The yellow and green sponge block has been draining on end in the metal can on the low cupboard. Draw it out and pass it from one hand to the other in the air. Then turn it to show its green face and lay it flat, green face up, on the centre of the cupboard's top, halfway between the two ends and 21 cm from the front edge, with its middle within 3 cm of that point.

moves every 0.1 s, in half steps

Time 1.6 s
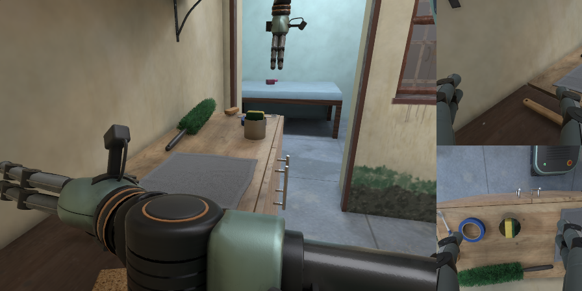C521 R551518494500600500473500404126t500425646i512574647m488574647e628438491 L451542332431510571570535562126t500575645i512426647m488426647e569529272

R503498497t500501500i500499500m500499500 L501498499
R503504497501500501500t500505500i500495500m500495500
R503512497503502503500
R500526497506504506500t500504500i500496500m500496500
R497540494507506510500t500504500i500496500m500496500
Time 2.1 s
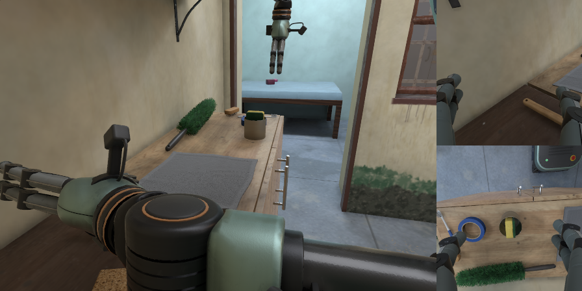C521 R550523494497600503471502404120t500431646i512568647m488568647e628441492 L451542332431511571570535562126t500575645i512426647m488426647e569529272

R493550490511508514500
R487552487513510518500t500504501i500497501m500497501e521596502 L503498497
R485552484514512520500t500516503i500487502m500487502e523584497
R483556483517514523500t500504501i500497501m500497501e521588487
R486558480518516527500t500514501i500489501m500489501e521584487
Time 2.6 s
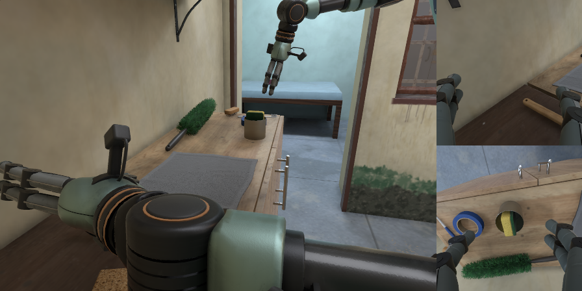C521 R545538490480597517460507409101t500441648i512559649m488559649e634464491 L451542332431511572570535562126t500575645i512426647m488426647e569529272

R489560480520516528500t500492497i500506498m500506498e530586476
R497560483521516533500e536580471
R504556484521518536500i500508498m500508498e544578462 L501498499
R511546486520516537500t500496499
R517540486518516538500
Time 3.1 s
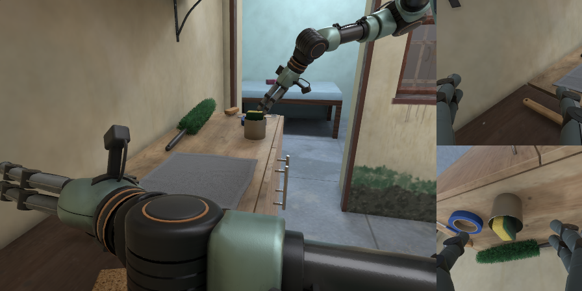C521 R545553487456582538443508418113t500434645i512564647m488564647e644484483 L451542332431511572570535562126t500575645i512426647m488426647e569529272

R521530490517514537500
R526526492515512535500
R524518493513508530500
R520510494508504520500
R513504496506502511500
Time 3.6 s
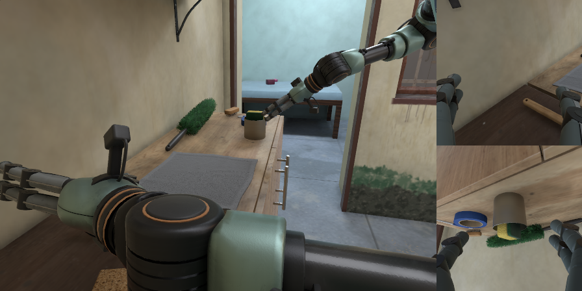C521 R550559485441564549436500423113t500434645i512564647m488564647e658495470 L451542332431510572570535562126t500575645i512426647m488426647e569529272

hold
hold
R501498501
hold
R499502501t500506500i500495500m500495500
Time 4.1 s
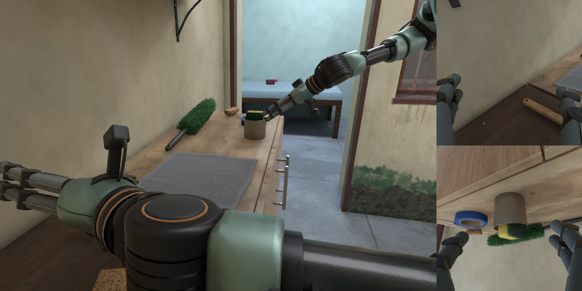C521 R550559485441563550436500424113t500434645i512564647m488564647e659495469 L451542332431510572570535562126t500575645i512426647m488426647e568529272

R487514510
R473528524i500495500m500495500
R457546536t500503500i500495500m500495500
R446558545
R447556543t500502500i500497500m500497500
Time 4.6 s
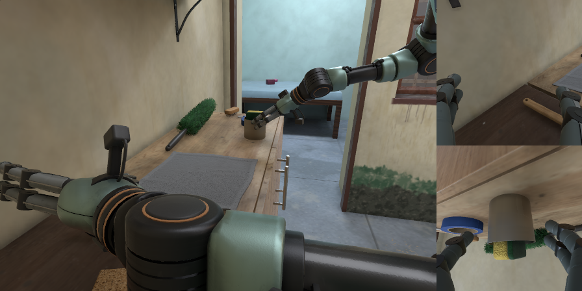C521 R540570494441563550435500424099t500441645i512557647m488557647e653512458 L451542332431511571570535562126t500575645i512426647m488426647e568529272

R456546535t500503500i500495500m500495500
R469532525t500503500i500495500m500495500
R484518513t500503500i500495500m500495500
R496506504t500503500i500495500m500495500
R501500501t500504500i500495500m500495500
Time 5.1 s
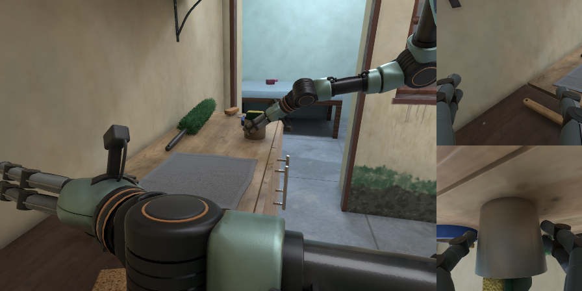C521 R534577499441563550436500424088t500445645i512550646m488550646e643520453 L451542332431510571570535562126t500575645i512426647m488426647e569529272

Rt500504500i500495500m500495500
Rt500504500i500495500m500495500
Rt500504500i500495500m500495500
Rt500504500i500495500m500495500
Rt500504500i500495500m500495500
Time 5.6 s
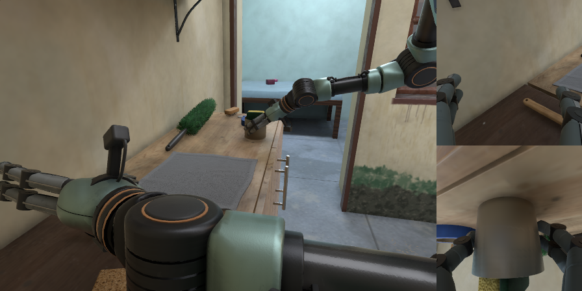C521 R534577499441563550436500424078t500450645i512545646m488544646e643520453 L451542332431511571570535562126t500575645i512426647m488426647e569529272

Rt500502500i500498500m500498500
Rt500507500i500495500m500495500
Rt500512500i500492500m500492500
Rt500514500i500491500m500491500
Rt500515499i500489499m500489499
R503496500i500488499
R504496499m500488499
hold
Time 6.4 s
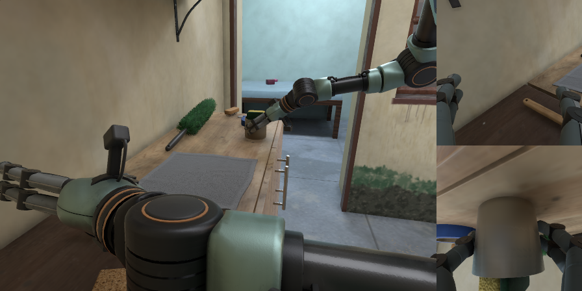C521 R534577499441563550436500424075t500451645i512543647m488543647e644520453 L451542332431510572570535562126t500575645i512426647m488426647e569529272

R501496499
hold
Lt500499500i500501500m500501500
R501494499 L503498503500502500500t500491500i500509500m500509500
R500486497 L503498509499504499500t500488500i500512500m500512500
R492478489500494500500 L504498518496510496500t500489500i500511500m500511500
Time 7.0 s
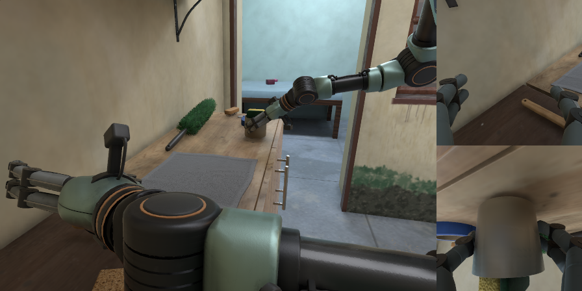C521 R533575499441563550436500423075t500451645i512543647m488543647e644519454 L451542333433512573572535560112t500565646i512436647m488436647e568529272

R479472476500488500500 L507498530492514494500t500492500i500511500m500511500
R464466457500480500500 L507500535489516491500t500493500i500511500m500511500
R451464442500472500500 L507500538489518491500t500494500i500511500m500511500
R444466432501468501500 L507500538487518490500t500494500i500511500m500511500
R441468426501466501500 L508498537486518489500t500494500i500511500m500511500
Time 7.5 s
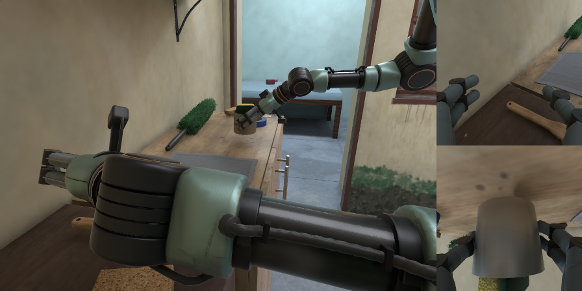C521 R521567485431563535455501411075t500451645i512543647m488543647e641522452 L453543344446525581583534545086t500555646i512452647m488452647e563529277

R441472426500464500500 L510498535486516489500t500493500i500511500m500511500
R443478425500464500500 L511496537487516490500t500492500i500510500m500510500
R447484423500464500500 L511494537489516489500t500491500i500505500m500505500
R450488420500462500500 L512494538487516487500t500491500i500504500m500504500
R452492423500462500500 L512494538486516489500t500491500
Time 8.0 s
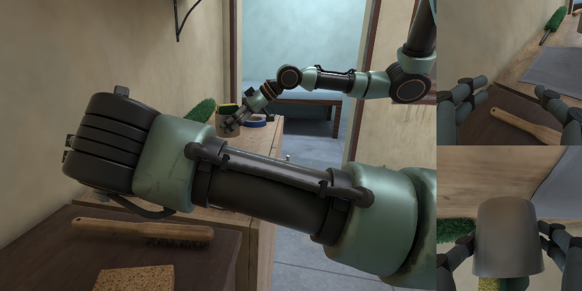C521 R505562463423563510487501401075t500451645i512543647m488543647e630529443 L456543354462540584591529528063t500543646i512462647m488462647e556529285

R454496425500464500500 L512492538486516489500t500501500i500502500m500502500
R455496423500464500500 L514492537486516489500t500491498i500510498m500510498
R458496426500462500500 L515492535485516487500t500496500i500501500m500501500
R458496423500462500500 L517490537483514489500t500488498i500507499m500507499
R460498425500464500500 L517490537485514490500t500501500i500496500m500496500
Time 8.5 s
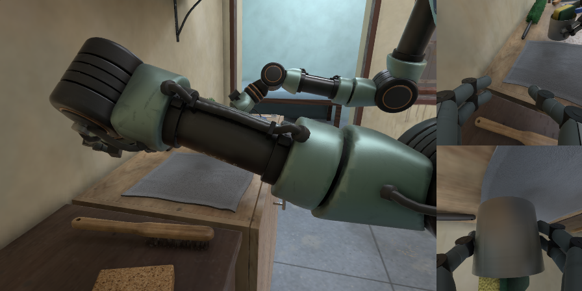C521 R494562444424563487518501402075t500451645i512543647m488543647e616533433 L459542363477553581597523512050t500535645i512468646m488468646e548526296

R462498425500464500500 L518490535486514489500t500502500
R464498423500462500500 L518488535485514487500
R465498425500462500500 L520488537483514489500
R468498425500464500500 L521488536483514489500
R469496423500464500500 L522488537483512489500
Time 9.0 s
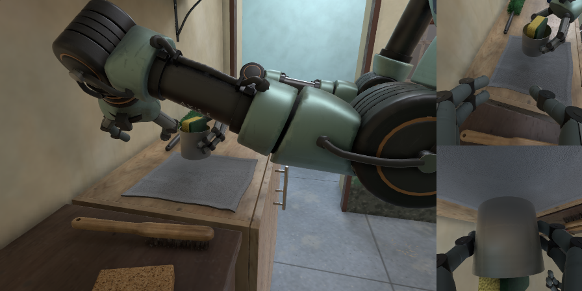C521 R483562421434563460553501415075t500451645i512543647m488543647e600533424 L465540374495568573599512496055t500537645i512465646m488465646e542522309

R469496423500464500500 L522488534483512489500
R469496421500464500500 L524488536483512489500
R474496422500464500500 L522486531485512490500
R477494425500466500500 L520488526487510490500
R481494429500468500500 L514490517490506493500
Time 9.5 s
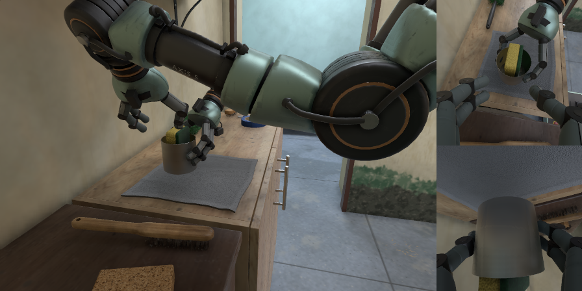C521 R475562400451563440577501437075t500451645i512543647m488543647e583528416 L470537382509577563599501485055t500537645i512465646m488465646e538516321

R486494440500474500500 L510494510
R490494459500484500500
R496496479500492500500
hold
hold
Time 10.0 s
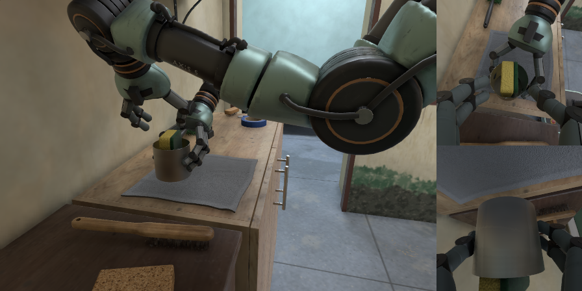C521 R473561392458563435584501446075t500451645i512543647m488543647e576524413 L471537383510578562599500484055t500537645i512465646m488465646e538515323

hold
R503496500
hold
L503496497
L504496499
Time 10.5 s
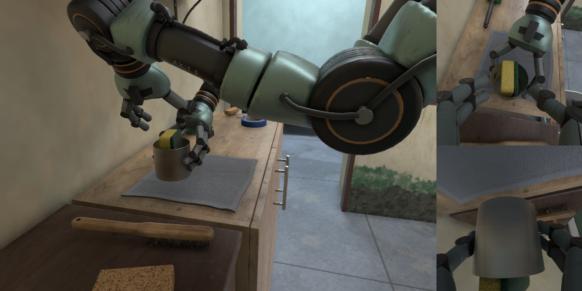C521 R473561392458563435584501446075t500451645i512543647m488543647e576524413 L471537383510578562599500485055t500537645i512465646m488465646e538515323

R503498500
hold
hold
L504506507t500495500i500504500m500504500
L504518516
L504528524499500501500
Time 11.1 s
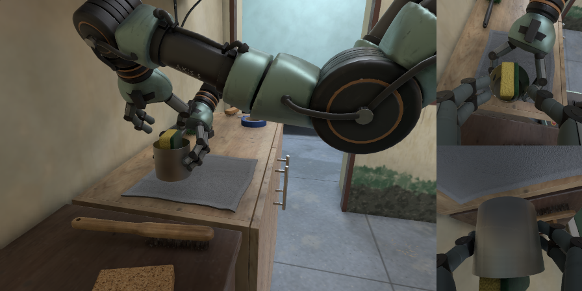C521 R473561392458563435584501446075t500451645i512543647m488543647e576524413 L471539385510578562599500485049t500533645i512467646m488467646e538515324

L505534528
L507532527t500494499i500504500m500504500
L506524520t500499500i500500501m500500501
L504516513t500495499i500503500m500503500
L504510510t500496500i500504500m500504500
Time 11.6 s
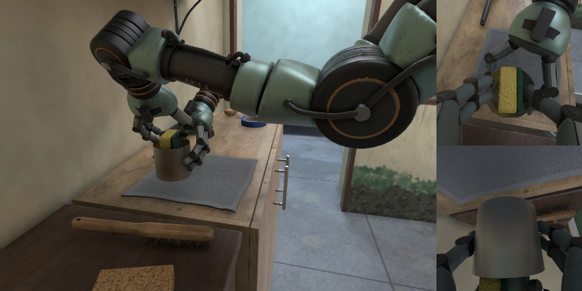C521 R473561392458563435584501446075t500451645i512543647m488543647e576524413 L472547391510578562599500484041t500528645i512470646m488470646e540515327

Lt500496501i500505500m500505500
Lt500497501i500504500m500504500
Lt500496500i500504500m500504500
Lt500495500i500505500m500505500
Lt500495500
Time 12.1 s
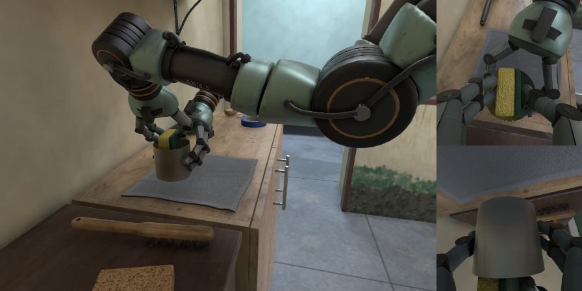C521 R473561392458563435584501446075t500451645i512543647m488543647e576524413 L472547391510578562599500484030t500523646i512476647m488476646e540515328

Lt500501500i500499500m500504500
Lt500497499i500502500m500501500
Lt500494498i500504499m500503499
Lt500490497i500507498m500505498
L503488500i500506498
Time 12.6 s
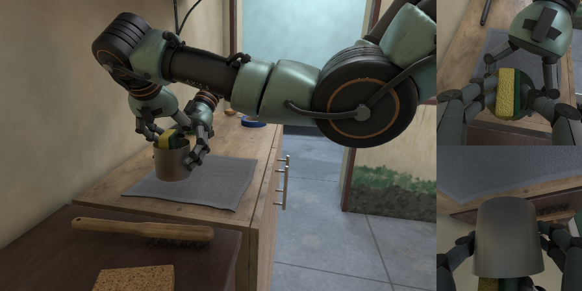C521 R473561392458563435584501446075t500451645i512543647m488543647e576524413 L472547391510578562599500485026t500521645i512477646m488478646e540515328

R503500500 L503474500i500507498m500507498
R503502500 L503452500
R503504500 L503438497t500493498
R501504499 L501430499
R501504499 L503432500
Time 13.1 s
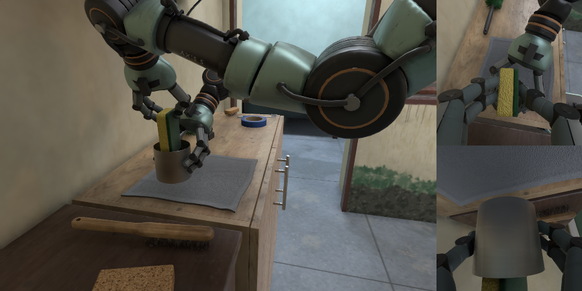C521 R473563392458563435584501446075t500451645i512543647m488543647e576524413 L472533391509578562599500485023t500519645i512479646m488479646e538513329

R501504499 L503446500
R503504500 L503464500
L503482500
R501500499
L504498499
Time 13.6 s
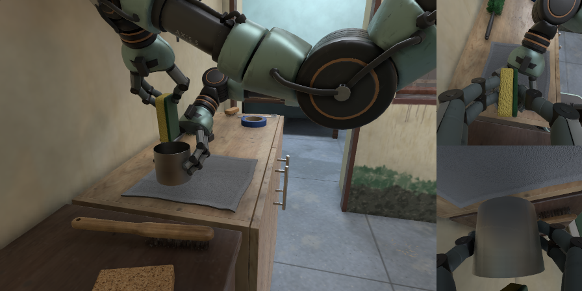C521 R473564393458563435584501446075t500451645i512543647m488543647e576524413 L472527391509578562599500485021t500518645i512480646m488480646e536510330

hold
hold
hold
R507498516500504500500 Lt500494498i500505499m500505499
R511498534500510500500
R519496560500518500500
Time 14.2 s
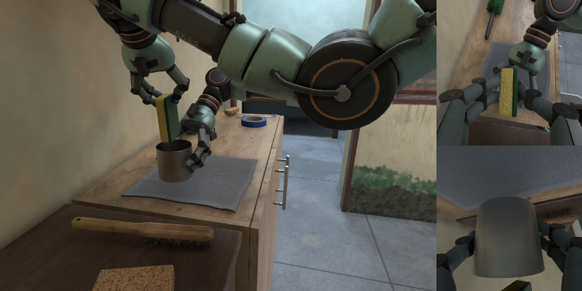C521 R474564397454563437581500441075t500451645i512543647m488543647e578525415 L472527391510578562599500485020t500518644i512481646m488481646e537511330

R526496581500524500500
R530496594500530500500
R533494594500534500500 L503498500500498500500
R536496591500536500500 L503498500500496497500
R535496584500536500500 L503498500500492494500
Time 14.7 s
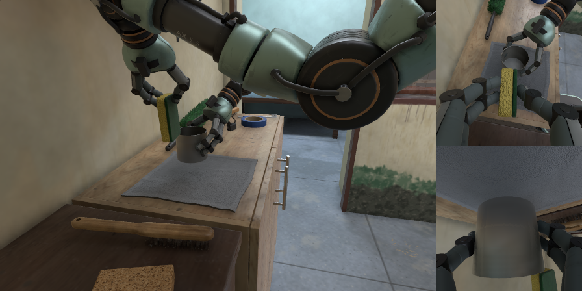C521 R483563423438564454560500420075t500451645i512543647m488543647e593531426 L472527392509578562599499487019t500517644i512481646m488481646e537511330

R536496579501538501500 L503500500500488489500
R535496575501538501500 L503500500500482483500
R536496571500536500500 L501500501499476479500
R538494570500538500500 L503502503499472476500
R539496568500538500500 L504504504499472473500
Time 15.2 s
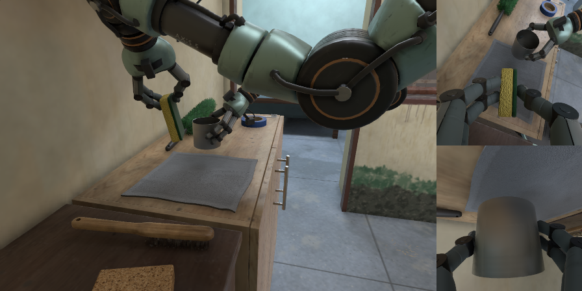C521 R492562443426564478529500404075t500451645i512543647m488543647e610532435 L473527393511577563598480507019t500517644i512481646m488482646e536511330

R541496567500538500500 L506504503499472473500
R542498568500538500500 L503502503500472475500
R543498567501538501500 L504502501500472475500
R545500565501536501500 L504502501499472473500
R546502567500538500500 L504502501499472473500
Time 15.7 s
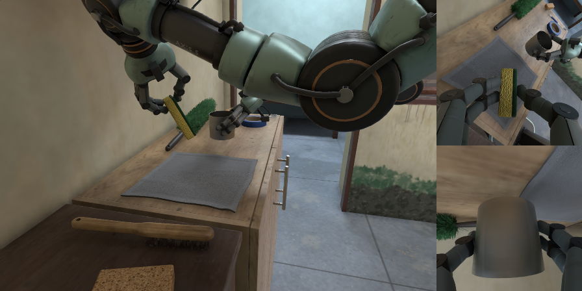C521 R503563463423563504495501400075t500451645i512543647m488543647e625529443 L473529394513574566585457531019t500517644i512481646m488482646e537511329

R548506568500538500500 L503502503500472475500
R552510570500538500500 L503504503500472475500
R556516568500538500500 L504502501500472475500
R559520568500538500500 L504502501499472473500
R559522568501538501500 L504502501499472473500
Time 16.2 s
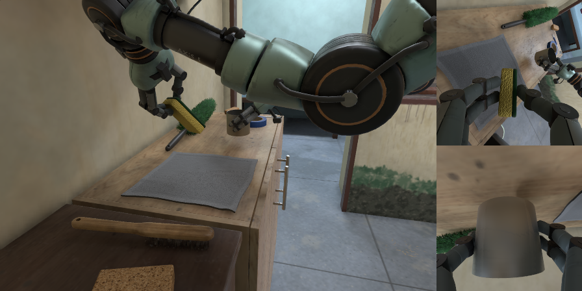C521 R518567483429564531461500408075t500451645i512543647m488543647e637524450 L474530395513571569560439551019t500517644i512481646m488482646e537512329

R562526568500538500500 L504502501500472475500
R560528564500536500500 L504504501500472475500
R556526557500532500500 L503502500500474475500
R544524541500524500500 L503502500499476476500
R527522524500514500500 L503502500500480480500
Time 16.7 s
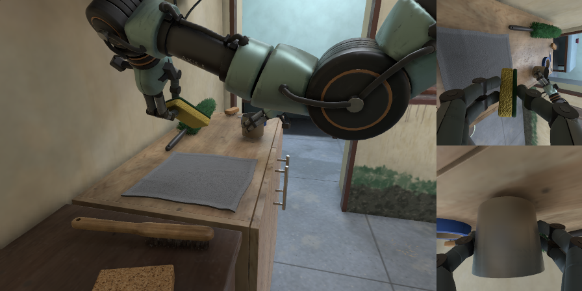C521 R532575498440564548437500422075t500451645i512543647m488543647e643520454 L474531396513569571531429563019t500517644i512481646m488482646e539513328

R513516510 L503500500500484486500
R506510500501504499500 L501498499500490492500
L501498499500494494500
L503498497
L503498497
hold
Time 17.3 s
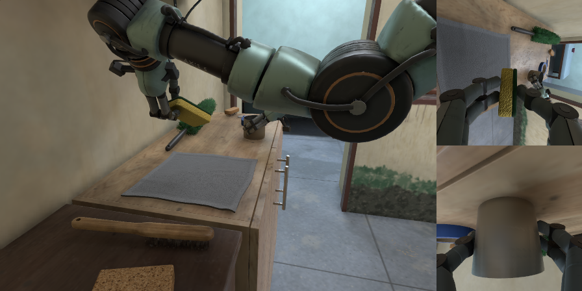C521 R533577499441564550435501424075t500451645i512543647m488543647e642521452 L475531397512568572522427565019t500517644i512481646m488482646e539514328

Rt500511500i500491499m500492499
Rt500504500i500497500m500497500
Rt500499500i500501500m500501500
Rt500498500i500502500m500502500
Rt500497500i500503500m500503500
Rt500496500i500504500m500504500
Ri500506500m500506500
Rt500500501
Rt500501500i500503500
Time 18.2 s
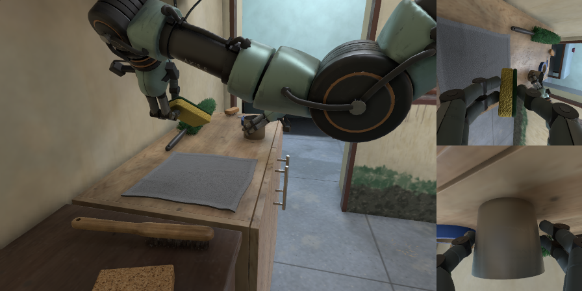C521 R533577499442564550435501424086t500446645i512549647m488549647e642521452 L475531397512568572522427565019t500517644i512481646m488482646e539514328

Rt500502500
Rt500498500i500503500m500503500
R504484496t500491500i500509500m500509500
R509466492
R514446486501498501500t500494500
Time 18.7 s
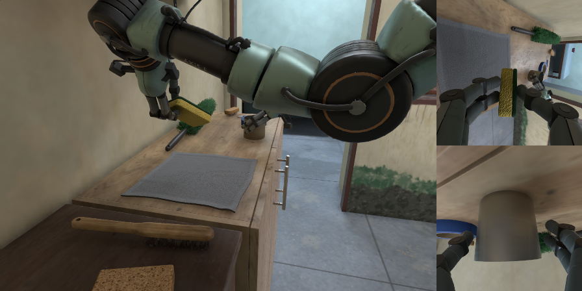C521 R534573498441564550436501424102t500440646i512559647m488558647e644519454 L475531397512568572522427565019t500517644i512481646m488482646e539514328

R516430479499496501500
R503432466496490501500
R485446453494484503500
R462460439491476503500
R450472432489470503500
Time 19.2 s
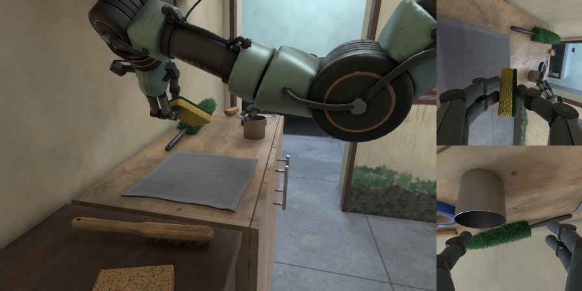C521 R531559488435565540445496416104t500439646i512560647m488559647e648511463 L475531397512568572522427565019t500517644i512481646m488482646e539514328

R445476427487466507500
R447478426486464508500t500506500i500496500m500496500
R452478429487464507500i500495500m500495500
R455476429489464508500i500495500m500495500
R455476429487464510500i500498500m500498500
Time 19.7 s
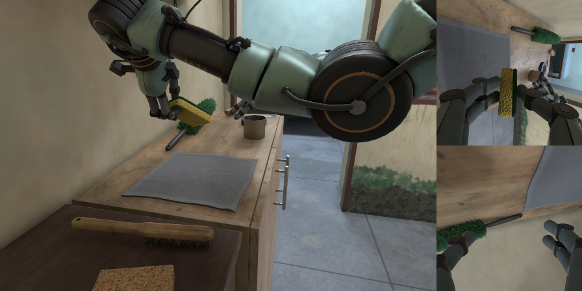C521 R516554468423563509475483405094t500444646i512555647m488555647e641517459 L475531397512568572522427565019t500517644i512481646m488482646e539514328

R457476428486464511500t500499500i500499500m500499500
R461474429486466511500t500500501i500497500m500497500
R465474430489466511500t500506501i500493501m500493501
R468474433489466511500t500502500i500498500m500498500
R469474435487466513500t500500499i500502500m500502500
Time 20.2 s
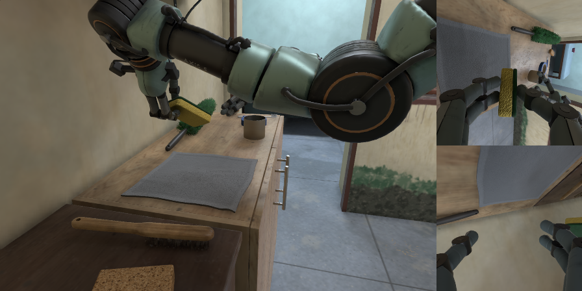C521 R504547447419553473511470405087t500447646i512551647m488551647e631524453 L475531397512568572522427565019t500517644i512481646m488482646e539514328

R472474435486466514500 Lm500505498
R474474436487466515500
R476474436487466515500
R479474439487466515500
R482474442487468515500
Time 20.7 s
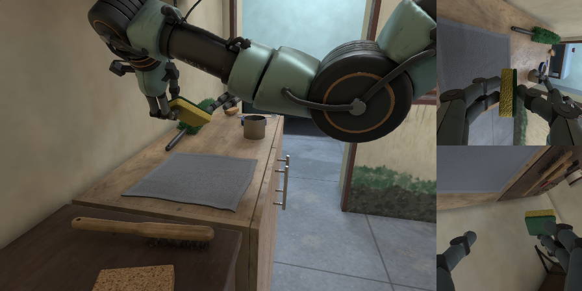C521 R497540430426536443544462419092t500445645i512554647m488554647e619528446 L475531397512568572522427565018t500517644i512481646m488482645e539514328

R483476443487468515500
R485476445487470515500
R488478450490474515500
R492482460493478513500
R496488473494486508500
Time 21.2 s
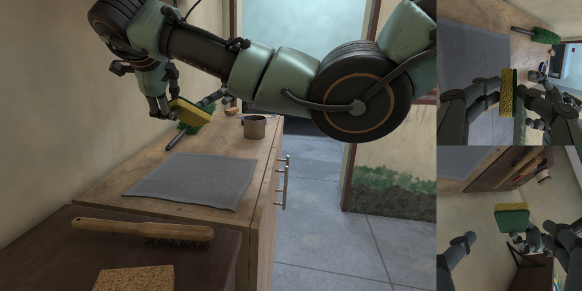C521 R494534417439521424567463436092t500445645i512554647m488554647e607530440 L474531397512568572522427565018t500517644i512481646m488482645e539514328

R500492486
hold
hold
hold
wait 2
R501500499
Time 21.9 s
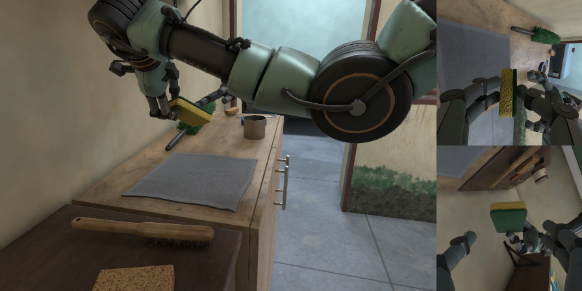C521 R494534416439520423568463437092t500445645i512554647m488554647e606530439 L475531397512568572522427565018t500517644i512481646m488482645e539514328

R501500499500498500500
hold
R500498497500500500500
hold
R503498497
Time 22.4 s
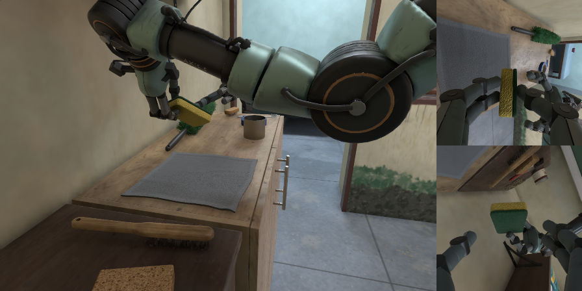C521 R494534416440520423568463437092t500445645i512554647m488554647e605530439 L475531397512568572522427565018t500517644i512481646m488482645e539514328

R499498493t500506500i500495500m500495500
R489500483501500499500
R478502469503500497500m500495500
R469504457i500496500m500496500
R468504456503502497500
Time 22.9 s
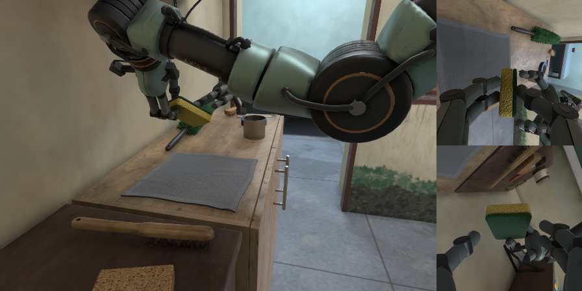C521 R489535411440521423568462437081t500450645i512549647m488549647e600531433 L475531397512568572522427565018t500517644i512481646m488482645e539514328

R473504462t500501500
R480504472t500503500i500495500m500495500
R487502482t500503500i500495500m500495500
R494500489t500503500i500495500m500495500
Rt500503500i500495500m500495500
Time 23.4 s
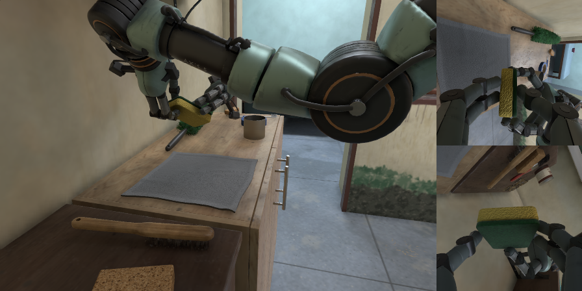C521 R483537404440523424567462436072t500454645i512543647m488542647e595531426 L475531397512568572522427565018t500517644i512481646m488482645e540514328

Rt500503500i500495500m500495500
Rt500503500i500495500m500495500
Rt500505500i500495500m500495500
Rt500505500i500495500m500495500
Rt500505500i500495500m500501500
Rt500502500i500498500m500498500
Rt500506499i500496499m500495499
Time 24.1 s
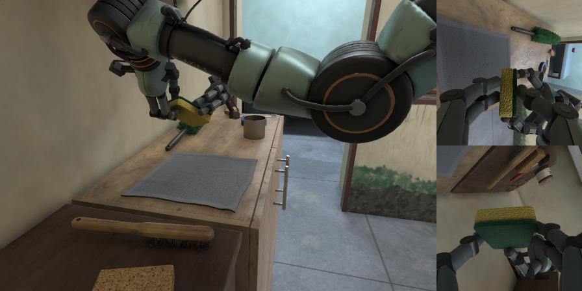C521 R484537404440523424567462436062t500459645i512537647m488538647e595531426 L475531397512568572522427565018t500517644i512481646m488482645e540514328

Rt500509499i500493499m500491499
Rm500492499
Ri500493499 Lt500497499i500502500m500502500
Rm500495499 Lt500499500i500501500m500501500
Rt500506500 Lt500501500i500499500m500499500
Rt500504500i500495500m500498500 Lt500502500i500497500m500498500
Rt500506500i500494500m500496500 Lt500503499i500496499m500497499
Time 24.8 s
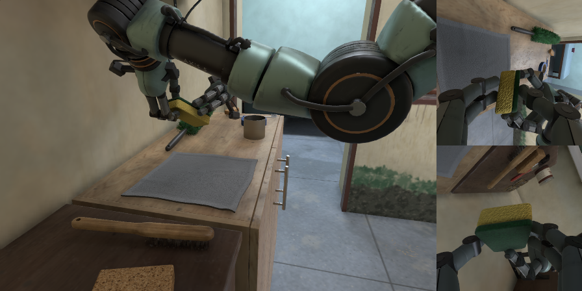C521 R484537404439523424567462436054t500462645i512534646m488533646e595531426 L475531397512568572522427565025t500521645i512479646m488479646e540514328

Lt500509500i500492500m500492500
Rm500496500 Lt500510500i500492500m500492500
Ri500495499 Li500495501m500494501
Rt500505499 Lt500503501m500498501
hold
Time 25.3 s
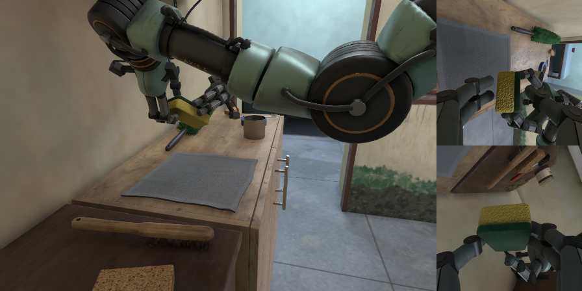C521 R484537404440523424567462436052t500464645i512532646m488532647e595531426 L475531397512568572522427565042t500530645i512471646m488471646e539514328

L501494496t500509500i500491500m500491500
L500488489t500517500i500482500m500482500
R504500504501502499500 L499478476t500518500i500481500m500481500
R506504514503506497500t500505500i500495500m500495500 L497466463
R508510531506512494500 L496458456t500506500
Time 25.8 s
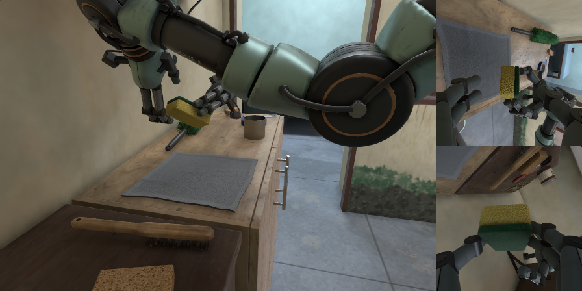C521 R484538406438525426564462433050t500464645i512531646m488531647e596531427 L474526391512568572522427565079t500548646i512452647m488453647e538514326

R512516550509518489500 L495456455
R515522567513524485500 L495454455
R516526576516530485500 L495454455
R516526579516532485500 L496462459
R516528579517530483500 L497474472
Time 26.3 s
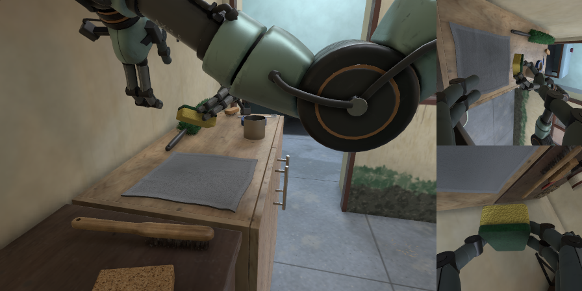C521 R487545426427542447540464416049t500465646i512530647m488530647e606531435 L472515380512568572522427565082t500550646i512451647m488451647e533513318

R516528579517530483500 L500484483
R515528581516532482500
R515528581516532482500t500506499i500496499m500495499
R515528578516532485500
R516528579517532483500
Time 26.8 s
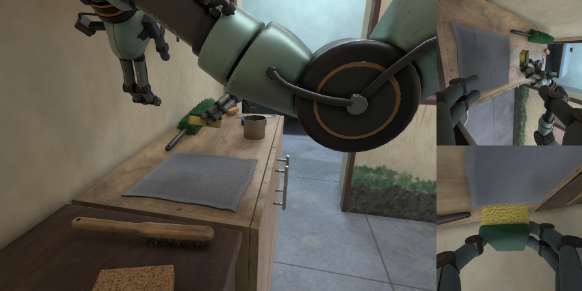C521 R491554449424560476509474404047t500465646i512530647m488530647e612530442 L472514379512568572522427565082t500550646i512451647m488451647e532512317

R515528578517530483500
R514528579517530483500
R514528579517532483500
R514528579517532483500
R514528576516530482500
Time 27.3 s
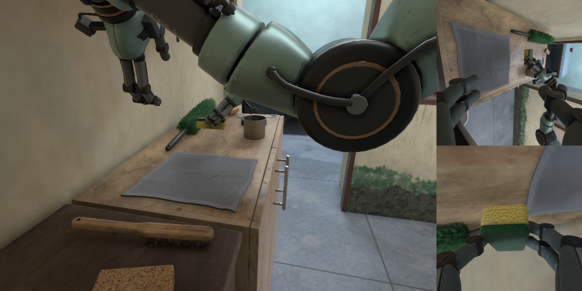C521 R495562471433573507478490403046t500466646i512529646m488529647e611528446 L472514379512568572522427565082t500550646i512451647m488451647e532512317

R512532572514528483500
R507536561513524487500
R505544545510518490500
R498550527506510494500
R498550513503506497500
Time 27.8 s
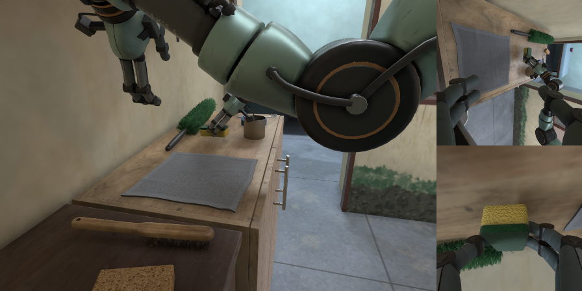C521 R496575485442578524462500407046t500466645i512529646m488529647e606528445 L472514379512568572522427565082t500550646i512451647m488451647e532512317

R497542503
R497528500501500501500
R500516500
R501508499
R503502497
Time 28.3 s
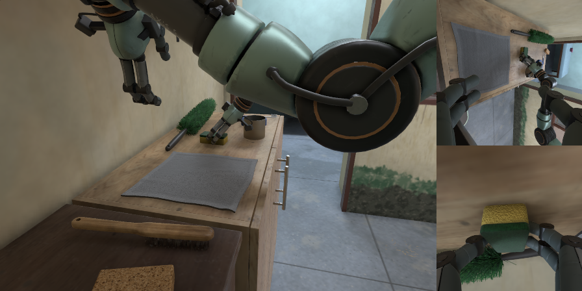C521 R495580485442578525462501408046t500467645i512529646m488529647e604528443 L472514379512568572522427565082t500550646i512451647m488451647e532512317

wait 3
Rt500503500i500498500m500498500
Rt500499500i500501500m500500501
Rt500498500i500502500m500502500
Rt500497500i500503500m500503500
Rt500496500i500504500m500504500
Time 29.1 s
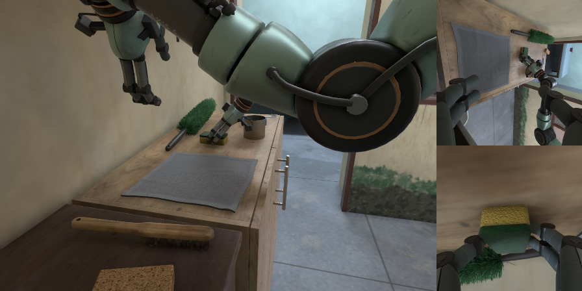C521 R496581485442578524462500408049t500465645i512531646m488531647e604528443 L472514379512568572522427565082t500550646i512451647m488451647e532512317

Rt500493500i500509500m500509500
Rt500491500i500514500m500511500
Rt500494500i500515500
hold
Ri500502500
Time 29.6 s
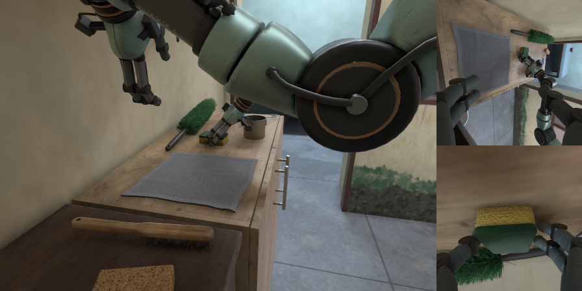C521 R495581485442578524462500408072t500456645i512547647m488542647e604528443 L472514379512568572522427565082t500550646i512451647m488451647e532512317

R503490497t500492500i500505500m500509500
R507480496t500484500i500512500m500517500
R511462494t500484500i500514500m500516500
R517444492
R523430492i500504500m500504499
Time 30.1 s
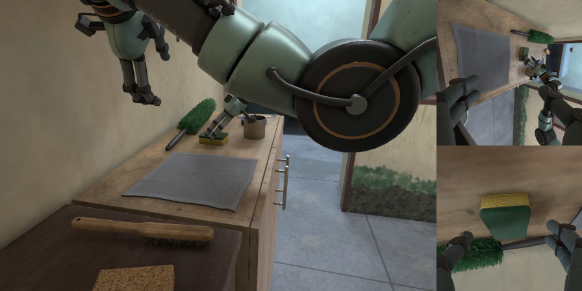C521 R497573484442578524462500408102t500440646i512559647m488559647e607528444 L471514379512568572522427565082t500550646i512451647m488451647e532512317

R524424490
R523424489
R523426489
R518438493
R514454494
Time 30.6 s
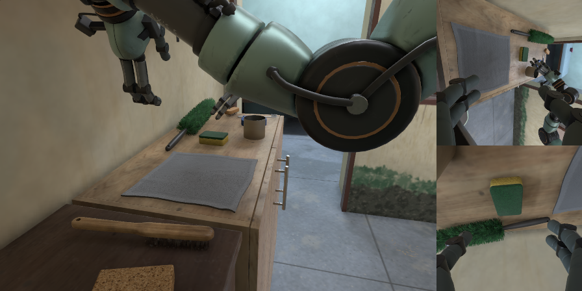C521 R503554482442578524462500408105t500439646i512560647m488560647e613526451 L472514379512568572522427565082t500550646i512451647m488451647e532512317

R509474494
R504488496
hold
R501498499
hold
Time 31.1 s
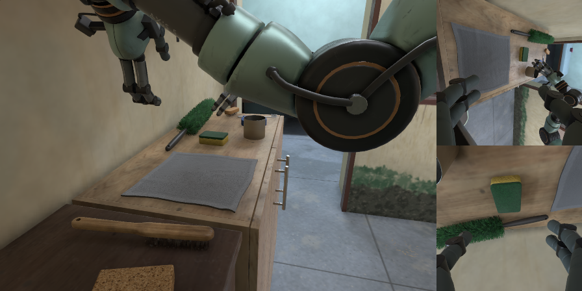C521 R504551481442578524462500408105t500439646i512560647m488560647e614525452 L472514379512568572522427565082t500550646i512451647m488451647e532512317

hold
hold
hold
hold
hold
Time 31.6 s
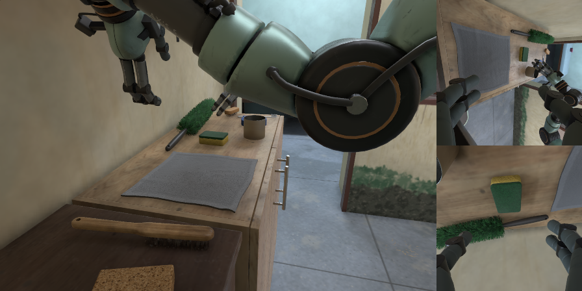C521 R504551481442578524462500408105t500439646i512560647m488560647e614525452 L472514379512568572522427565082t500550646i512451647m488451647e532512317

done
